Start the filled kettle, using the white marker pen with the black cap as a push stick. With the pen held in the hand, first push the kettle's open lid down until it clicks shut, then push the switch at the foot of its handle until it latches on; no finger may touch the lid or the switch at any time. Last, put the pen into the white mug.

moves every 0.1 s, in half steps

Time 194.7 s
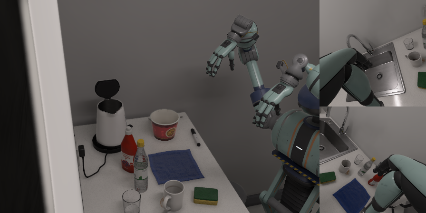C530 R574665608499600500417500445096t515488623i521606624m504606625r487607622e622672679 L602673525500600499583500556096t515512623i521394624m504394625r487393622e684656492

R503500503 L504500501
R501500502
R499504502
R494514500502498499500
R485524500503498497500e460504487
R477532502503496497500e447512490
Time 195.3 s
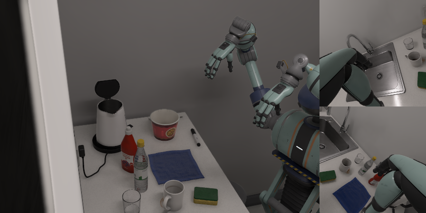C530 R572668608501600502417501444096t515488623i521606624m504606625r487607622e619674680 L602673525500600499583500556096t515512623i521394624m504394625r487393622e684656492

R470542502503496497500e444518491
R466552503504496495500e440524492
R466560503505496495500e436532493
R465568505505496495500e435538495
R463576507504496495500e435548497
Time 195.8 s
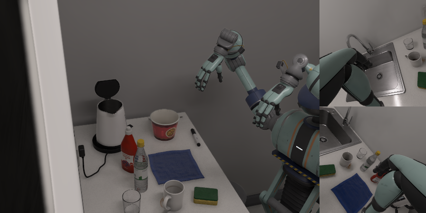C530 R562683608505600506420507441096t515488623i521606624m504606625r487607622e605685682 L602673525500600499583500556096t515512623i521394624m504394625r487393622e684656492

R462582508502496494500e436556497
R464588511502496494500e440566498
R467592516501498496500e448572500
R469594521501502498500e458576503
R477594525499504498500e469578506
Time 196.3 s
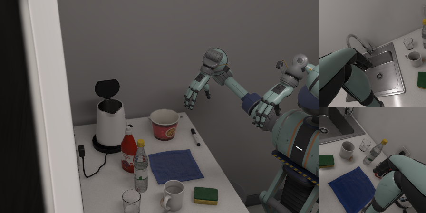C530 R552706611509599508421511439096t515488623i521606624m504606625r487607622e592708686 L602673525500600499583500556096t515512623i521394624m504394625r487393622e684656492

R482596528499506498500e479584509
R487596532498508499500
R492594537498512499500
R497588543499514502500e515574514
R502584546499516502500e525570515
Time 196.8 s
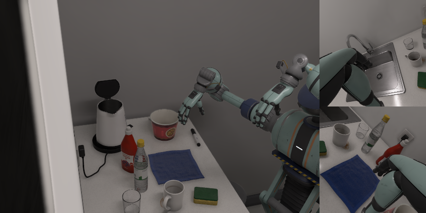C530 R547735621510599505416511448096t515488623i521606624m504606625r487607622e593736691 L602673525500600499583500556096t515512623i521394624m504394625r487393622e684655492

R510580548499518502500e537562518
R515574550501518502500e541552517
R517564550504520501500e543540518
R519556551504520501500e542532513
R524550550503520503500e544526512
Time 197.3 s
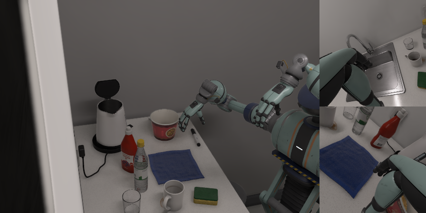C530 R549754633509600504408510463096t515488623i521606624m504606625r487607622e607756696 L602673525500600499583500556096t515512623i521394624m504394625r487393622e684656492

R525542546505518504500e539518510
R523534544506516502500e531510508
R522528539504514501500e527504507
R520522532504512501500e521498508
R517516523504510501500e507492504
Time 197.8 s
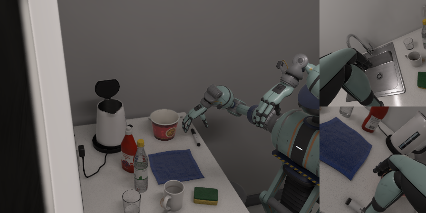C530 R555765645508599507403509479096t515488623i521606624m504606625r487607622e622764698 L602673525500600499583500556096t515512623i521394624m504394625r487393622e684656492

R512508518504506501500e497488503
R508502510502504501500
hold
hold
hold
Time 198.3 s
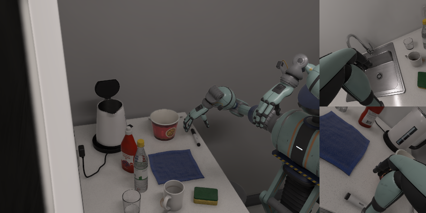C530 R556766647507599509402509483096t515488623i521606624m504606625r487607622e625765699 L602673525500600499583500556096t515512623i521394624m504394625r487393622e684656492

R503500503
Rt500502501i500498501m500498500r500498500
R505508505t500505501i500495501m500494500r500495500
R504514509t500508501i500492501m500491500r500491500
R503518511t500510501i500490500m500490500r500490500
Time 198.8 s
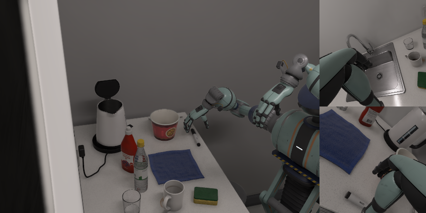C530 R557768648507599509402509483092t515493624i521600625m504601625r488601622e626766699 L602673525500600499583500556096t515512623i521394624m504394625r487393622e684656492

R505518512t500510500i500490500m500490500r500489500
R505518512t500511500i500490500m500489500r500490500
R506518510t500511500i500490500m500489500r500489500
R504518509t500511500i500489500m500489500r500489500
R503518511t500511500i500489500m500489500r500489500
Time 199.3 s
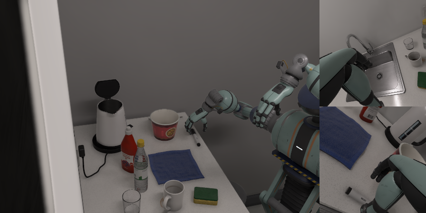C530 R557774651507599509402509483059t515510625i521583625m504584625r488584622e632769698 L602673525500600499583500556096t515512623i521394624m504394625r487393622e684656492

R505518512t500510500i500489500m500489500r500489500
R506518510t500510500i500495500m500495500r500495500
R504518509t500502500i500495500m500495500r500495500
R504518509t500503500i500497500m500496500r500497500
R504516507t500502500m500498500r500497500
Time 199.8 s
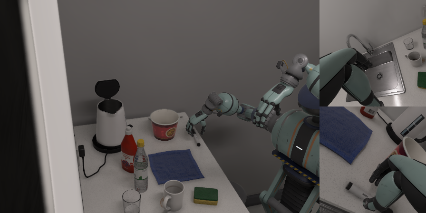C530 R558780653508599509402509483037t515520625i521572625m504572625r488573622e637772697 L602673525500600499583500556096t515512623i521394624m504394625r487393622e684656492

R503514505t501513498i500493499m500497499
R503512505t500501500i500499500m500499500
R503510505i500501500
R503510503
R504512501t500498500
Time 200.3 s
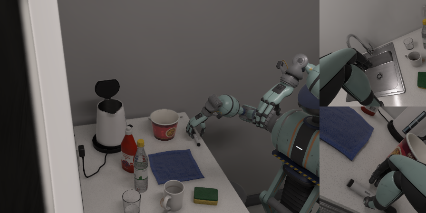C530 R558783654508599509402509483032t515523624i521571625m504571625r488572622e640773697 L602673525500600499583500556096t515512623i521394624m504394625r487393622e684656492

R504512501
R501510502
R501510502e481486507
R503512503
R503510503
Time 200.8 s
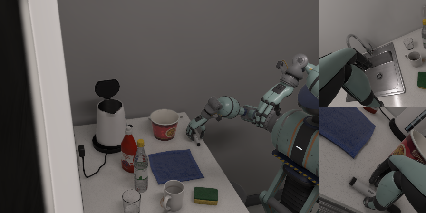C530 R558786654508599509402509483033t515523624i521571625m504571625r488572622e642773697 L602673525500600499583500556096t515512623i521394624m504394625r487393622e684656492

R502508501
R502510501
R503508503
R503504503
hold
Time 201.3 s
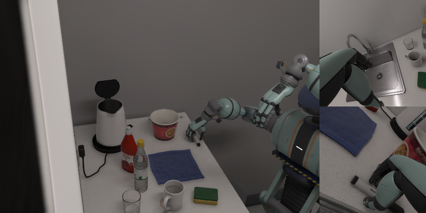C530 R558789654507599509402509483033t515523624i521571625m504571625r488572622e643774696 L602673525500600499583500556096t515512623i521394624m504394625r487393622e684656492

hold
Rt500502500i500498500m500498500r500498500
Rt500506500i500495500m500495500r500494500
Rt500505500i500492500m500495500r500495500
Rt500504500i500495500m500495500r500495500
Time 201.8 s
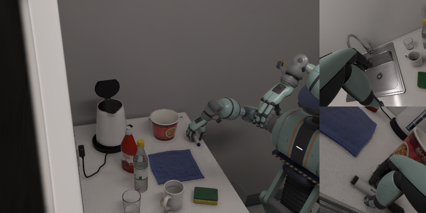C530 R558789654507599509402509483024t515527624i521567625m504566625r488567622e643774696 L602673525500600499583500556096t515512623i521394624m504394625r487393622e684656492

Rt500504500i500495500m500495500r500495500
Rt500504500i500496500m500496500r500495500
Rt500504500m500497500r500497500
Rt500503499r500496500
Rt500507498i500497499m500498499r500496500
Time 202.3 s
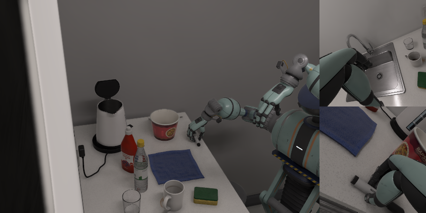C530 R558789654507599509402509483016t515531625i521562626m504562626r488561622e643774696 L602673525500600499583500556096t515512623i521394624m504394625r487393622e684656492

Rt500507498i500496499
Rt500508498i500495499m500496499r500497500
Rm500497499r500498499
Ri500495498
Rr500498499
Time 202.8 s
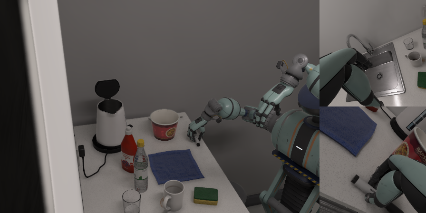C530 R558789654507599509402509483014t516531624i521561625m504561625r487558622e643774696 L602673525500600499583500556096t515512623i521394624m504394625r487393622e684656492

Rr500499500
hold
hold
R503498503
hold
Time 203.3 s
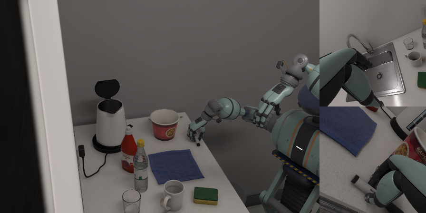C530 R558789654508599509402509483014t516531624i521561625m504560625r487558622e643774696 L602673525500600499583500556096t515512623i521394624m504394625r487393622e684656492

R503498503
hold
hold
R502480499
R500460492498500499500
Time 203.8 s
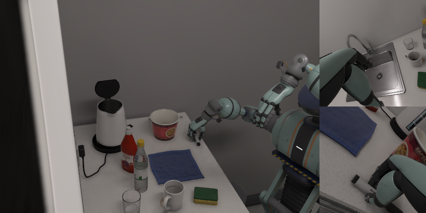C530 R558789654508599509402509483014t516531624i521561625m504560625r487558622e642774697 L602673525500600499583500556096t515512623i521394624m504394625r487393622e684656492

R496452478492500500500
R489450464482500497500
R484452444468498495500
R481458426456498494500
R478462420452498493500e429484493
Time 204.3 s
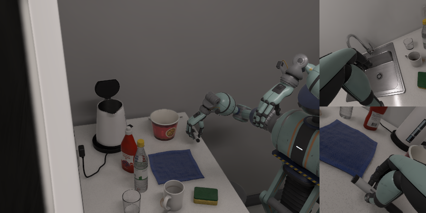C530 R554775640511598486402508481014t516531624i521561625m504560625r487558622e629773696 L602673525500600499583500556096t515512623i521394624m504394625r487393622e684656492

R477464417452498493500e435482495
R477468415452498493500
R478472413450498493500
R476476413450498495500
R476480413450500495500i500496499r500498499
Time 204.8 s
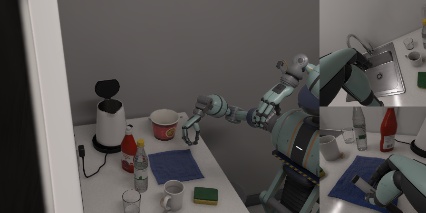C530 R548766614518581444403505475014t516531624i521561625m504560625r487558622e618773693 L602673525500600499583500556096t515512623i521394624m504394625r487393622e684656492

R479486411450500493500
R479490409450498493500
R478492407450498495500e455508473
R478494407450500495500
R478494407452500495500
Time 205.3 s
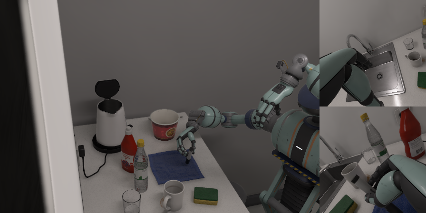C530 R541762587525546415404499472015t516531624i521561625m504560625r487558622e610779686 L602673525500600499583500556096t515512623i521394624m504394625r487393622e684656492

R478496405452498495500
R479496409452498493500
R483500417458500495500
R492514446474500497500t499509498
R500524477488500499500
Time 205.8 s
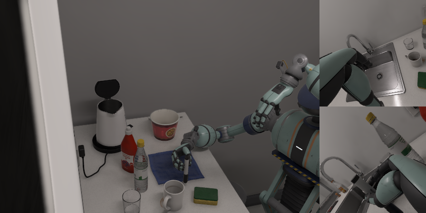C530 R535760565528510405404494471015t516531624i521561625m504560625r487558622e603792669 L602673525500600499583500556096t515512623i521394624m504394625r487393622e684656492

R503518497
R505498504500500500500 L505500504
L503500503
hold
hold
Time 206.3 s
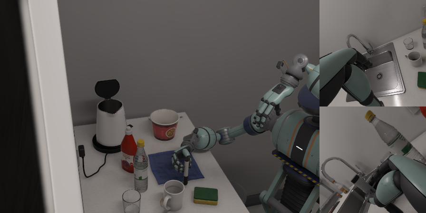C530 R535762563528508404404493471014t516531624i521561625m504560625r487558622e604793668 L602674525500600499583500556096t515512623i521394624m504394625r487393622e685656492

hold
hold
Rt499507498e478486498
Ri499496499m500499500e470462519
Re465448528
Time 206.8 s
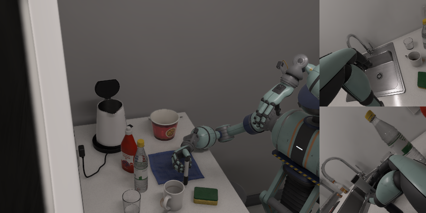C530 R535762563528508404404493471015t515531624i521561625m504560625r487558622e602789672 L602674525500600499583500556096t515512623i521394624m504394625r487393622e685656492

Ri500497499e464446525
R503500505e466450520
Rt498506498e467454514
R502498507e469460506
Rt499507498e473468501
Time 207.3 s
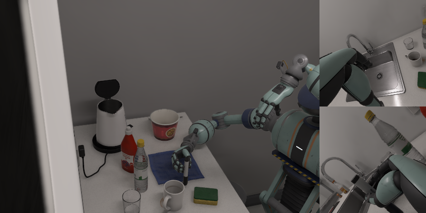C530 R535762563528508404405493471015t515531624i521561625m504561625r487558622e597774681 L602674525500600499583500556096t515512623i521394624m504394625r487393622e685656492

Rt499509498i499496499m500498499
hold
hold
hold
R505514505498500499500
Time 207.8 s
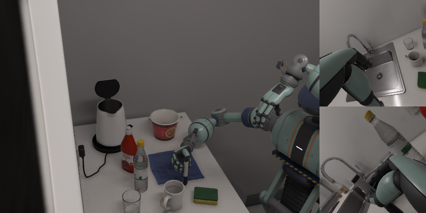C530 R535762563528508404404493471014t515532624i520562625m504561625r487558622e596771682 L602674525500600499583500556096t515512623i521394624m504394625r487393622e685656492

R504528507t499507498
R505528505498500499500t499506498
R503518503t499505499i500497500m500499500r501499500
R503508503t500502500i500499500r500499500
Rt500501500i500501500m500501500r500501500
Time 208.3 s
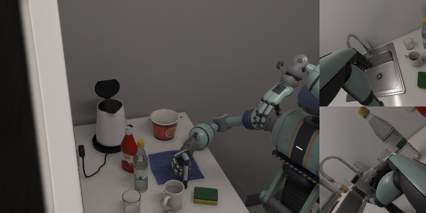C530 R535768564528507404404493471015t515531625i520562626m504561626r487558622e600778680 L602674525500600499583500556096t515512623i521394624m504394625r487393622e685656492

R503498505t500500499
Rt500499500i500501500m500501500r500501500
Rt500499500i500501500m500501500r500501500
Rt500497500i500503500m500503500r500503500
Rt500494500i500507500m500507500r500509500
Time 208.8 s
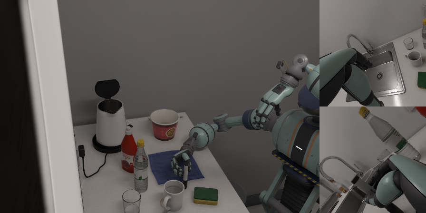C530 R535768564528507404404493471018t515529625i520563625m504562625r487559622e600779680 L602674525500600499583500556096t515512623i521394624m504394625r487393622e685656492

Rt500492500i500509500m500509500r500513500
Rt500494500i501506500r500510500
hold
hold
hold
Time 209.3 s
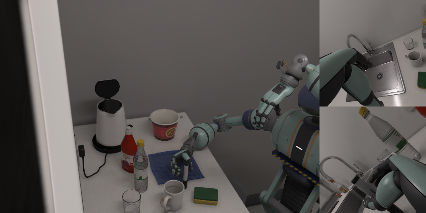C530 R535767564528507404404493471035t515521624i521572625m504572626r487572622e600778680 L602674525500600499583500556096t515512623i521394624m504394625r487393622e685656492

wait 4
R503498505
hold
hold
R505496505509502505500i500501500m500501500r500501500
R507492506520504510500t500498500i500502500m500502500r500502500
R506490510522504510500
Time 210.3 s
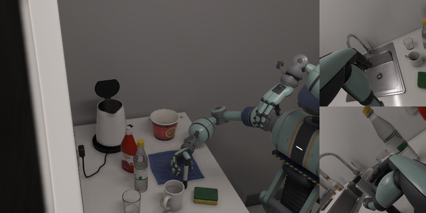C530 R535767564526517405404492472037t515521624i521573626m504573626r487574622e596769684 L602674525500600499583500556096t515512623i521394624m504394625r487393622e685656492

R505492512519502507500e461422508
R506492510517502507500e464424503
R505490504516502509500e460422493
R507490506516500509500e472458488
R508490510519500507500e490506491
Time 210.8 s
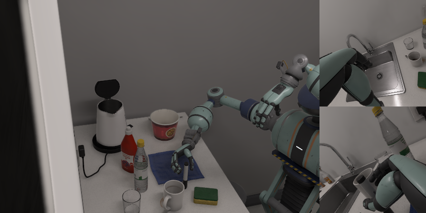C530 R536765564524534409405489471039t515520624i521574626m504574626r487574622e588741687 L602674525500600499583500556096t515512623i521394624m504394625r487393622e685656492

R511490507532506511500e495544488
R507484504547510519500e485560477
R506480502553510525500e471570461
R509478496555506525500
R508478492556506523500
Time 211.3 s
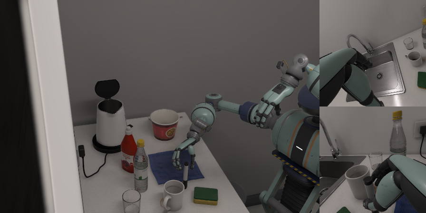C530 R536762563508574433406484471039t515520624i521574626m504574626r487574622e585747683 L602674525500600499583500556096t515512623i521394624m504394625r487393622e684656492

R508480494556506523500
R505480495555506525500
R505480495553506525500
R508480494552508522500
R508482494550508522500
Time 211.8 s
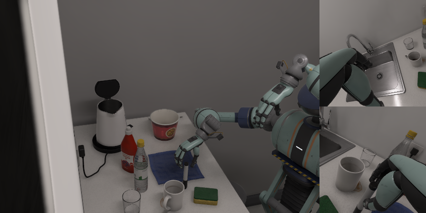C530 R536759562486597478408479468039t515520624i521574626m504574626r487574622e569755659 L602674525500600499583500556096t515512623i521394624m504394625r487393622e684656492

R505486497541506517500
R504490501526504511500
R503494503513502506500
hold
hold
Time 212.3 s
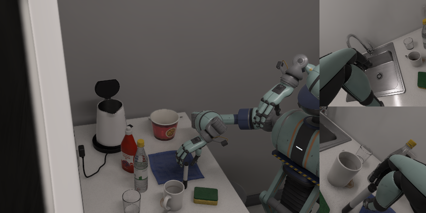C530 R536757563478597496408478466039t515520624i521574626m504574626r487574622e563753648 L602674525500600499583500556096t515512623i521394624m504394625r487393622e685656492

hold
hold
hold
R502500501
hold
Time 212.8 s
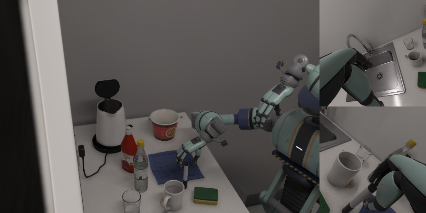C530 R536757563478598495408478466039t515520624i521574626m504574626r487574622e563753648 L602674525500600499583500556096t515512623i521394624m504394625r487393622e685656492

hold
hold
R503516497t500502500i500498500m500498500r500498500
R502536494t500504500m500499500r500497500
R502550494t501507499i500496499m500498499
R502554499t500501500i500499500m500499500
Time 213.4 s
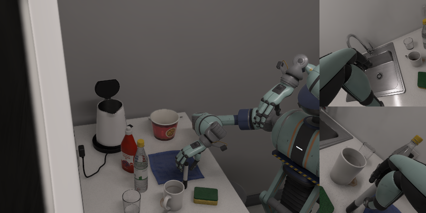C530 R536765561478598495408478466033t515523624i521572625m504572625r487572622e564756649 L602674525500600499583500556096t515512623i521394624m504394625r487393622e685656492

R504544501i500499500m500499500
R504532501
R503524503t500499500
R503518503t500502500i500499500m500498500r500498500
R503510503t500505500i500495500m500495500r500494500
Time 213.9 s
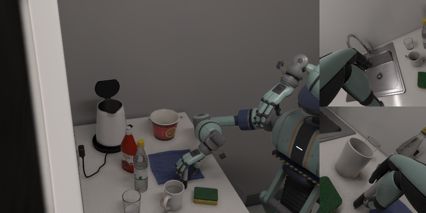C530 R536774561478598495408478466033t515523624i521571625m504571625r487571622e567760651 L602674525500600499583500556096t515512623i521394624m504394625r487393622e685656492

Rm500495500
Rt500505500i500495500m500495500r500494500
R502500501t500504500i500495500m500495500r500494500
Rt500504500i500495500m500495500r500494500
Rt500504500i500495500m500495500r500494500
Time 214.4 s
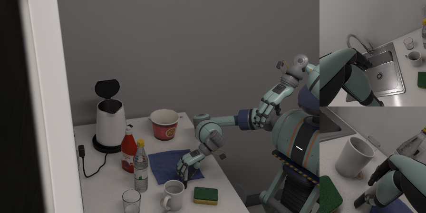C530 R536774561478597495408478466019t515530624i521563625m504564625r487562622e567760651 L602674525500600499583500556096t515512623i521394624m504394625r487393622e685656492

Rt500504500i500495500m500495500r500494500
Rt499500500i500495500m500495500r500494500
Rt500499500i500495500m500500499r500494500
Rt500505499i500499499m500498499r500497500
Rt501510498i500499499
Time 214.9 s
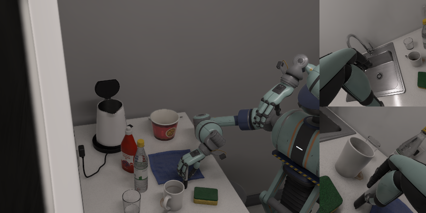C530 R536774561478597495408478466013t515530625i521557626m504560625r487553622e567760651 L602674525500600499583500556096t515512623i521394624m504394625r487393622e685656492

hold
Rt500507498i499497499m501497499
Ri499496499m501496499
hold
hold
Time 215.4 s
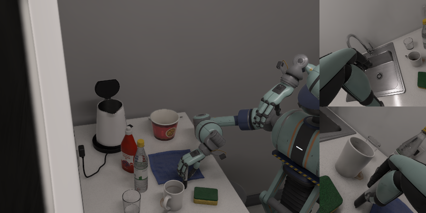C530 R536774561478597495408478466012t515532625i521559625m504560626r487553622e567760651 L602674525500600499583500556096t515512623i521394624m504394625r487393622e685656492

R502480501e492494485
R501456504e487482480
R493432517499502502500t500505498i500498499e486472484
R483420531499504504500
R471426554496508505500t500506499m500497499
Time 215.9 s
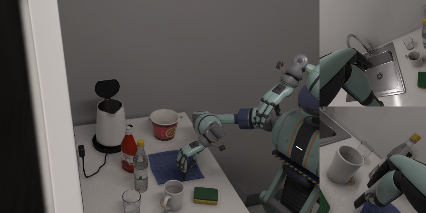C530 R534761564477597495408477468012t515532624i521558625m504560626r487553622e565754652 L602674525500600499583500556096t515512623i521394624m504394625r487393622e685656492

R459440574496512505500
R453448582496512505500
R453450582498512508500
R453450581498512508500
R454450579498512508500
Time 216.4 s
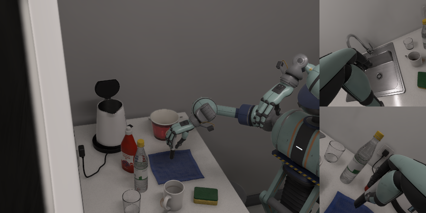C530 R521746586470595496407470479012t515532625i521559625m504560626r487553622e571745668 L602674525500600499583500556096t515512623i521394624m504394625r487393622e685656492

R454450579496514507500
R453450581495514509500
R453450582497512510500e513482520
R453450582498512508500e509484513
R453450581496512507500
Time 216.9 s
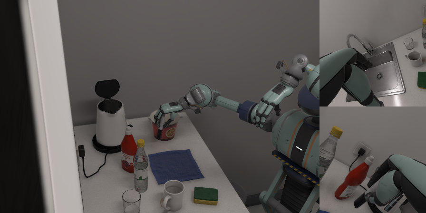C530 R507733607463593497408463491012t515532625i521559625m504560626r487553622e579736679 L602674525500600499583500556096t515512623i521394624m504394625r487393622e684656492

R454450579496512507500
R453452581498514508500
R455450583497514510500
R455450581497512510500
R455450581498512508500
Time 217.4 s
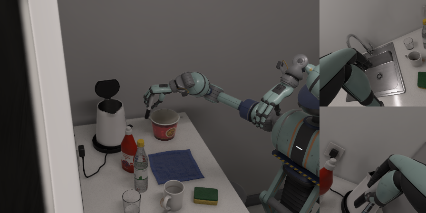C530 R493718629456590499410456503012t515532625i521559625m504560626r487553622e583732683 L602674525500600499583500556096t515512623i521394624m504394625r487393622e685656492

R453450581496512507500m500497498
R454450579495512509500
R454452579497514510500t500507498m500496498
R454452579497514510500i500497499
R456450579498512508500
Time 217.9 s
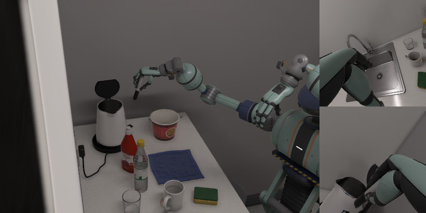C530 R480706649451587501414451514012t515532625i521559625m504560626r487553622e578732677 L602674525500600499583500556096t515512623i521394624m504394625r487393622e685656492

R456450577500512508500
R457450573499512510500
R461454568497512510500
R471464552498510506500
R484474535501506504500
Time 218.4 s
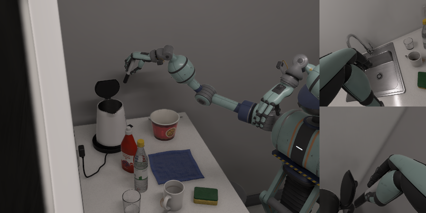C530 R467693670446584505419447525012t515532625i521559625m504560626r487553622e570726667 L602674525500600499583500556096t515512623i521394624m504394625r487393622e685656492

R495486517501504504500
hold
hold
hold
hold
hold
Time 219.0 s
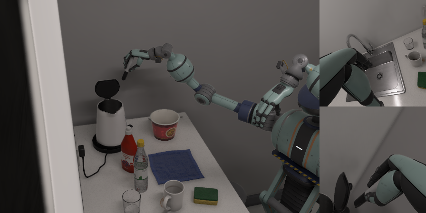C530 R466691672445583506420445526012t515532625i521559625m504560626r487553622e569724666 L602674525500600499583500556096t515512623i521394624m504394625r487393622e685656492

R485500500
R468502497
R459506489
R461506485
R476504475
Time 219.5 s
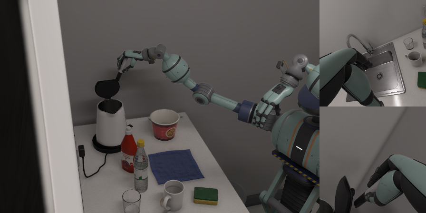C530 R456692670445583506420446526012t515532625i521559625m504560626r487553622e566719658 L602674525500600499583500556096t515512623i521394624m504394625r487393622e685656492

R496504468500500500500
R508506465501500498500
R509508461500500494500
R509510459500502492500
R509514459501502488500e488484461
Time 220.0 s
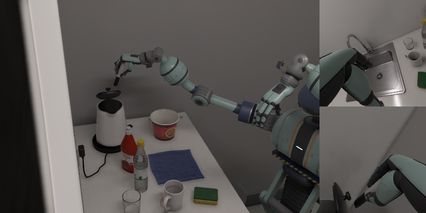C530 R456694660449585507418449526012t515532625i521558625m504560626r487553622e564720653 L602673525500600499583500556096t515512623i521394624m504394625r487393622e685656492

R507524458502502484500
R507528460502502484500
R506534462503500482500
R505534466501502482500
R504536470500502485500
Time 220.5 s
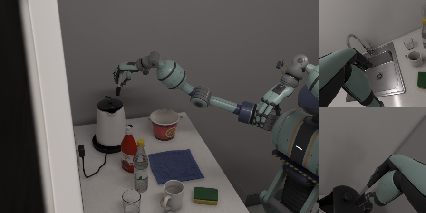C530 R456702649463593509411462527012t515532625i521558625m504560626r487553622e562718647 L602674525500600499583500556096t515512623i521394624m504394625r487393622e685655492

R504538476501500488500
R505538489
R506532500
R507526506t499507498
R505522504
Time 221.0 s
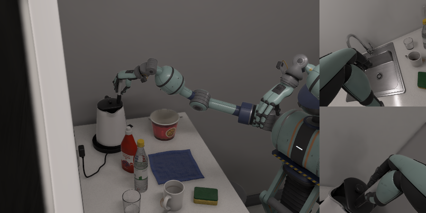C530 R456711646468594510409467526012t515532625i521558625m504560626r487553622e561723647 L602674525500600499583500556096t515512623i521394624m504394625r487393622e685655492

R504522501
R504524501
R501530502
R499532504
R496530505
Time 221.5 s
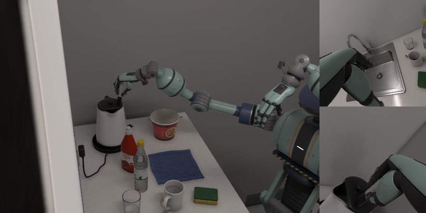C530 R457714645467594510410465526011t515533624i521559625m503561626r487553622e561726649 L603673525500600499583500556096t515512623i521394624m504394625r487393622e685655492

R495530505
hold
hold
R496510505
R498486506
R507456519499502496500
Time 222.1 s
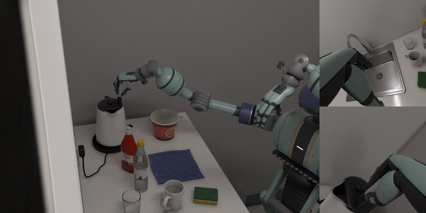C530 R456713646468594510409467526012t515533624i521559625m503560626r487553622e561724647 L602674525500600499583500556096t515512623i521394624m504394625r487393622e684656492

R524432535497502497500
R540452560495502496500
R549488588495504496500
R544514603493504494500
R535530599493502494500
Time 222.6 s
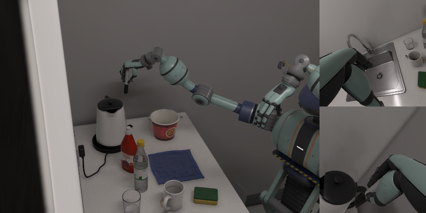C530 R465705664473596507409472530012t515533624i521559625m503560626r487553622e564718654 L603673525500600499583500556096t515512623i521394624m504394625r487393622e685655492

R522560570495502495500
R514586539497502497500e514554539
R510600515e518562542
R509606505
R506608502498500499500
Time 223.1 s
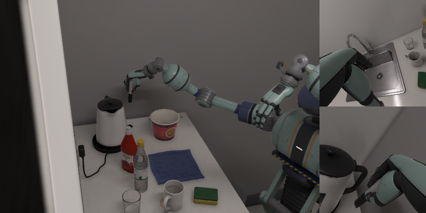C530 R468727674475597505409474531012t515533624i521559625m503560626r487553622e572733671 L602674525500600500583500556096t515512623i521394624m504394625r487393622e685656492

R505612504
R503608503
R506598502
R508576502
R507550504
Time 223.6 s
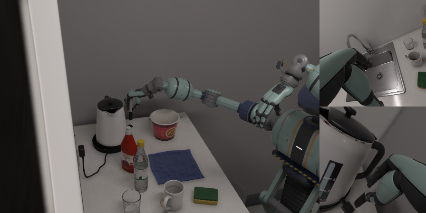C530 R467753673475597505408475531012t515533624i521559625m503560626r487553622e581738681 L602674525500600499583500556096t515512623i521394624m504394625r487393622e685656492

R507524504
hold
R507502504
hold
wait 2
R509502506
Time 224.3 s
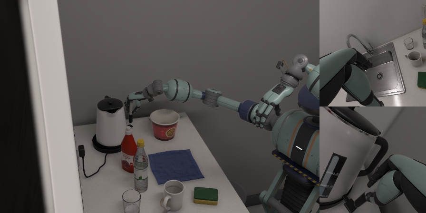C530 R467756673475597505408475531012t515533624i521559625m503560626r487553622e582739682 L602674525500600499583500556096t515512623i521394624m504394625r487393622e685656492

hold
hold
hold
R504514499
R501528496
R503530497
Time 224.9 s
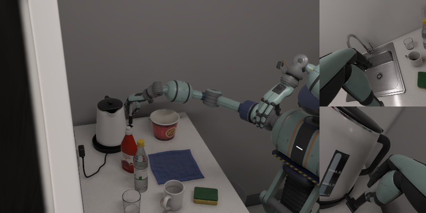C530 R467759672475597505408475531012t515533624i521559625m503560626r487553622e582739682 L602674525500600499583500556096t515512623i521394624m504394625r487393622e685656492

R504524501
R507524504
R507524504
R505532504e481520478
R503530505
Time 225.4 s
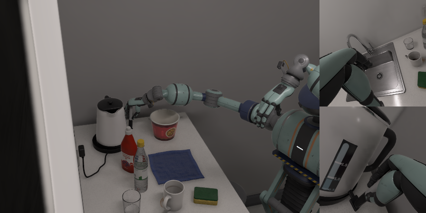C530 R466764672475597505409474531011t515533624i521558625m503560626r487553622e583740682 L603673525500600499583500556096t515512623i521394624m504394625r487393622e685656492

R505522505t501507498m501497499
hold
R502520501499500498500
hold
hold
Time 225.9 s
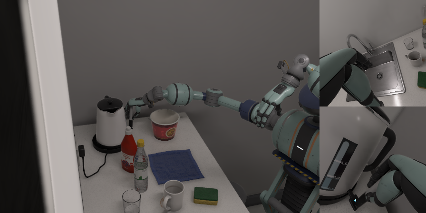C530 R467764672475597505409474532011t515533624i521558625m504561626r487553622e583739683 L603673525500600499583500556096t515512623i521394624m504394625r487393622e684656492

R504498501
R506474500
R514440493498498499500
R528416483499496502500
R546420461499492502500t500505499i500498500
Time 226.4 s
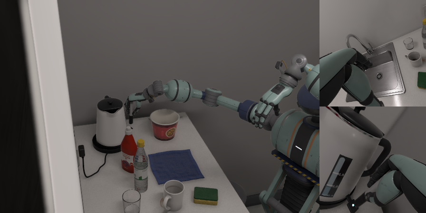C530 R468756670476597505408476530012t515533624i521558625m504561626r487553622e582737682 L601674525501600499583500556096t515512623i521394624m504394625r487393622e684656492

R559434442500488500500
R562448432500488500500
R558458425500486500500t500506498
R555468420501484498500t500507498
R554474415501484498500i499497499
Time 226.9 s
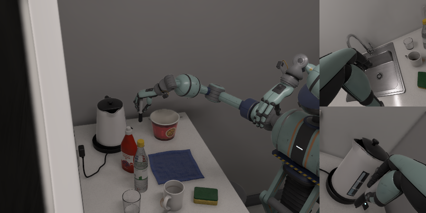C530 R482740651475597503405475519012t515532624i521558626m504561626r487553622e585733685 L602673525500600499583500556096t515512623i521394624m504394625r487393622e684656492

R553482411500482500500
R552488408500482500500
R550492408500482500500
R548492407501482498500t500505499i500498499
R548492407501482498500e447532436
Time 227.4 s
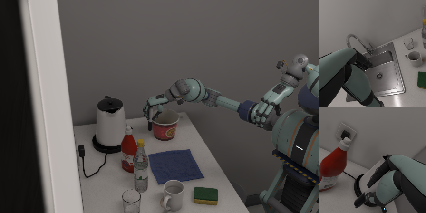C530 R497736622476597500403476501012t515532624i521558626m504561626r487553622e579738679 L602674525500600499583500556096t515512623i521394624m504394625r487393622e685656492

R546492407500482500500
R548490407500482500500m500497499
R550490408501480498500
R550492408501480498500
R548492405501482498500
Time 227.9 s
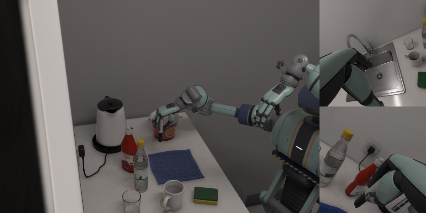C530 R508734598476597497404476485012t515532625i521558625m504561626r487553622e569743664 L602674525500600499583500556096t515512623i521394624m504394625r487393622e685656492

R545492404500482500500
R543494404500482500500
R539496403501482498500
R533496401501484498500
R527500400500484500500e476496404
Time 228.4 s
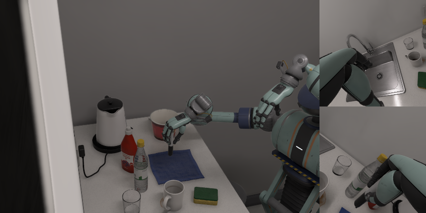C530 R519733571478597494408477469012t515532625i521558625m504561626r487553622e560745642 L602674525500600499583500556096t515512623i521394624m504394625r487393622e685656492

R520506398500484500500
R513508398500484500500
R511510399500486500500
R509518407500488500500t500506498
R507528421500490500500m500496498
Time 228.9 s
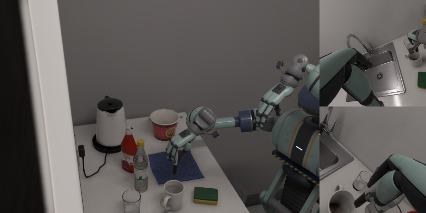C530 R522736539480598492413479455012t515532625i521559625m504561626r487553622e557744620 L602674525500600499583500556096t515512623i521394624m504394625r487393622e685656492

R506536456500494500500t500507498
R505534489i500497499
R503520505
hold
R503498503
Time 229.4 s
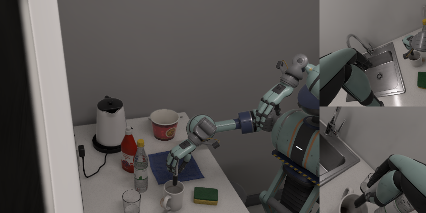C530 R523743534480598492414479453012t515533624i521558625m504560626r487553622e558748618 L602674525500600499583500556096t515512623i521394624m504394625r487393622e685656492

hold
hold
hold
hold
R501496502
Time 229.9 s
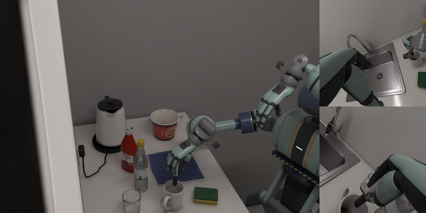C530 R523743534480598492414479453012t515533624i521558625m504560626r487553622e558748618 L602674525500600499583500556096t515512623i521394624m504394625r487393622e685656492

hold
hold
hold
hold
R504514501
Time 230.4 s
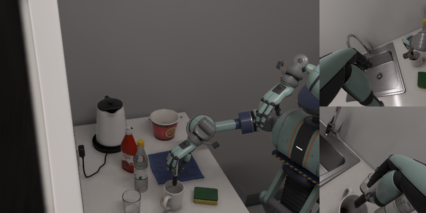C530 R522743533480598492414479453012t515533624i521558625m504560626r487553622e558748618 L602674525500600499583500556096t515512623i521394624m504394625r487393622e685656492

R504532499
R502552499
R501562498
R502558499e507528504
R504546499
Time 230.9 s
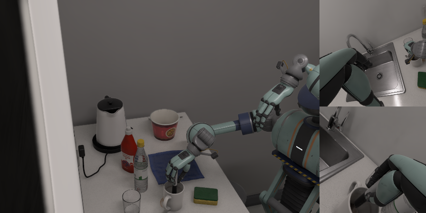C530 R522757533480598492414479453012t515533624i521558625m504560626r487553622e559755621 L602674525500600499583500556096t515512623i521394624m504394625r487393622e685656492

R504536501
R503534503
R501528502
R504524501t500505499i500498500m500497499
R504512501t500502500i500499500m500499500
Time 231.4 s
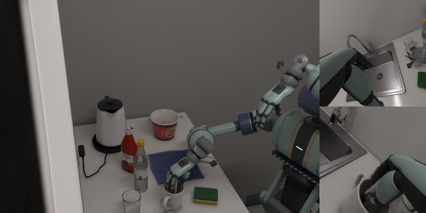C530 R522766532480598492414479453012t515532624i521558625m504560626r487553622e561760623 L602674525500600499583500556096t515512623i521394624m504394625r487393622e685656492

Rt500499500i500501500m500501500
Rr500501500
Rt500499500i500501500m500501500r500502500
Rt500499500i500501500m500501500r500502500
Rt500497500i500503500m500503500r500504500
Rt500496500i500504500m500504500r500504500
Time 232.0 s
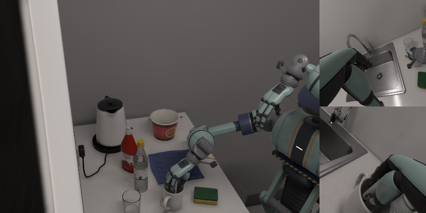C530 R522766532480598492415479453016t515530625i521560626m503563626r487555622e561760624 L602674525500600499583500556096t515512623i521394624m504394625r487393622e685656492

Rt500498500i500505500r500506500
Rm500502499r500507500
Rr500508500
hold
Rm501500500
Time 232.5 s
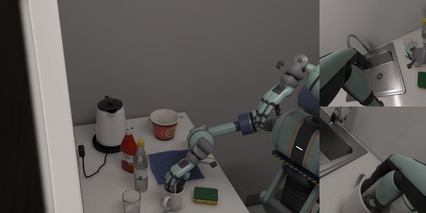C530 R522766532480598492415479453023t515528625i521565626m503566625r487566622e561760624 L602674525500600499583500556096t515512623i521394624m504394625r487393622e685656492

hold
Rm500499500
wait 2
R503486503t500497500i500503500m500503500r500503500
R501470502t500494500i500507500m500507500r500506500
R502454501t500493500m500507500r500507500
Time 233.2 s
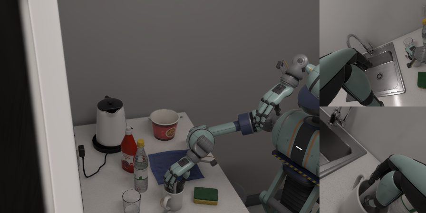C530 R522764533480598492415479453028t515525625i522568626m504568625r487569622e561759623 L602674525500600499583500556096t515512623i521394624m504394625r487393622e685656492

R504444501
R504438501i499502500
R504436501t500500499i499500500m501500500r500499500
R512436503t500498500i500503500m500502500r500502500
R519434507
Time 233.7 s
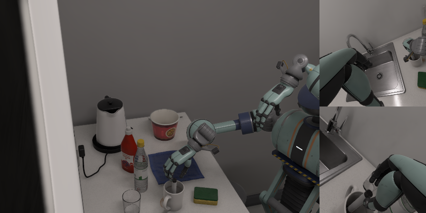C530 R523747533480598492415479453037t515521624i521573626m504573625r487573622e558751618 L602674525500600499583500556096t515512623i521394624m504394625r487393622e685656492

R526434509m500502500e494462476
R532438511t500499500e495464480
R528450510
R519468505
R510484503
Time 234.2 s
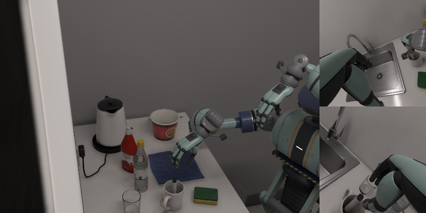C530 R529734534480598492415478453041t515519625i521575626m504575625r487576622e557742615 L602674525500600499583500556096t515512623i521394624m504394625r487393622e685656492

hold
hold
R503498503
hold
hold
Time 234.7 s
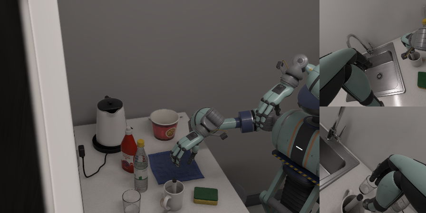C530 R529733535480598492415479453041t515519625i521575626m504575625r487576622e557742615 L602674525500600499583500556096t515512623i521394624m504394625r487393622e685656492

hold
hold
hold
hold
hold
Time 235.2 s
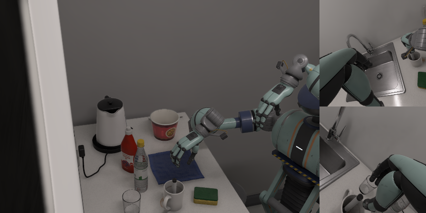C530 R529733535480598492414479453041t515519625i521575626m504575625r487576622e557742615 L602674525500600499583500556096t515512623i521394624m504394625r487393622e685656492

hold
hold
hold
hold
hold
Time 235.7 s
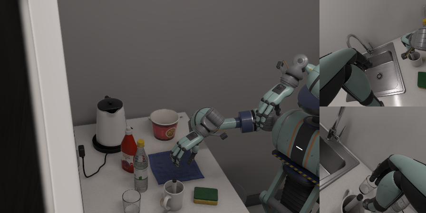C530 R529733535480598492414479453041t515519625i521575626m504575625r487576622e557742615 L602674525500600499583500556096t515512623i521394624m504394625r487393622e685656492

done
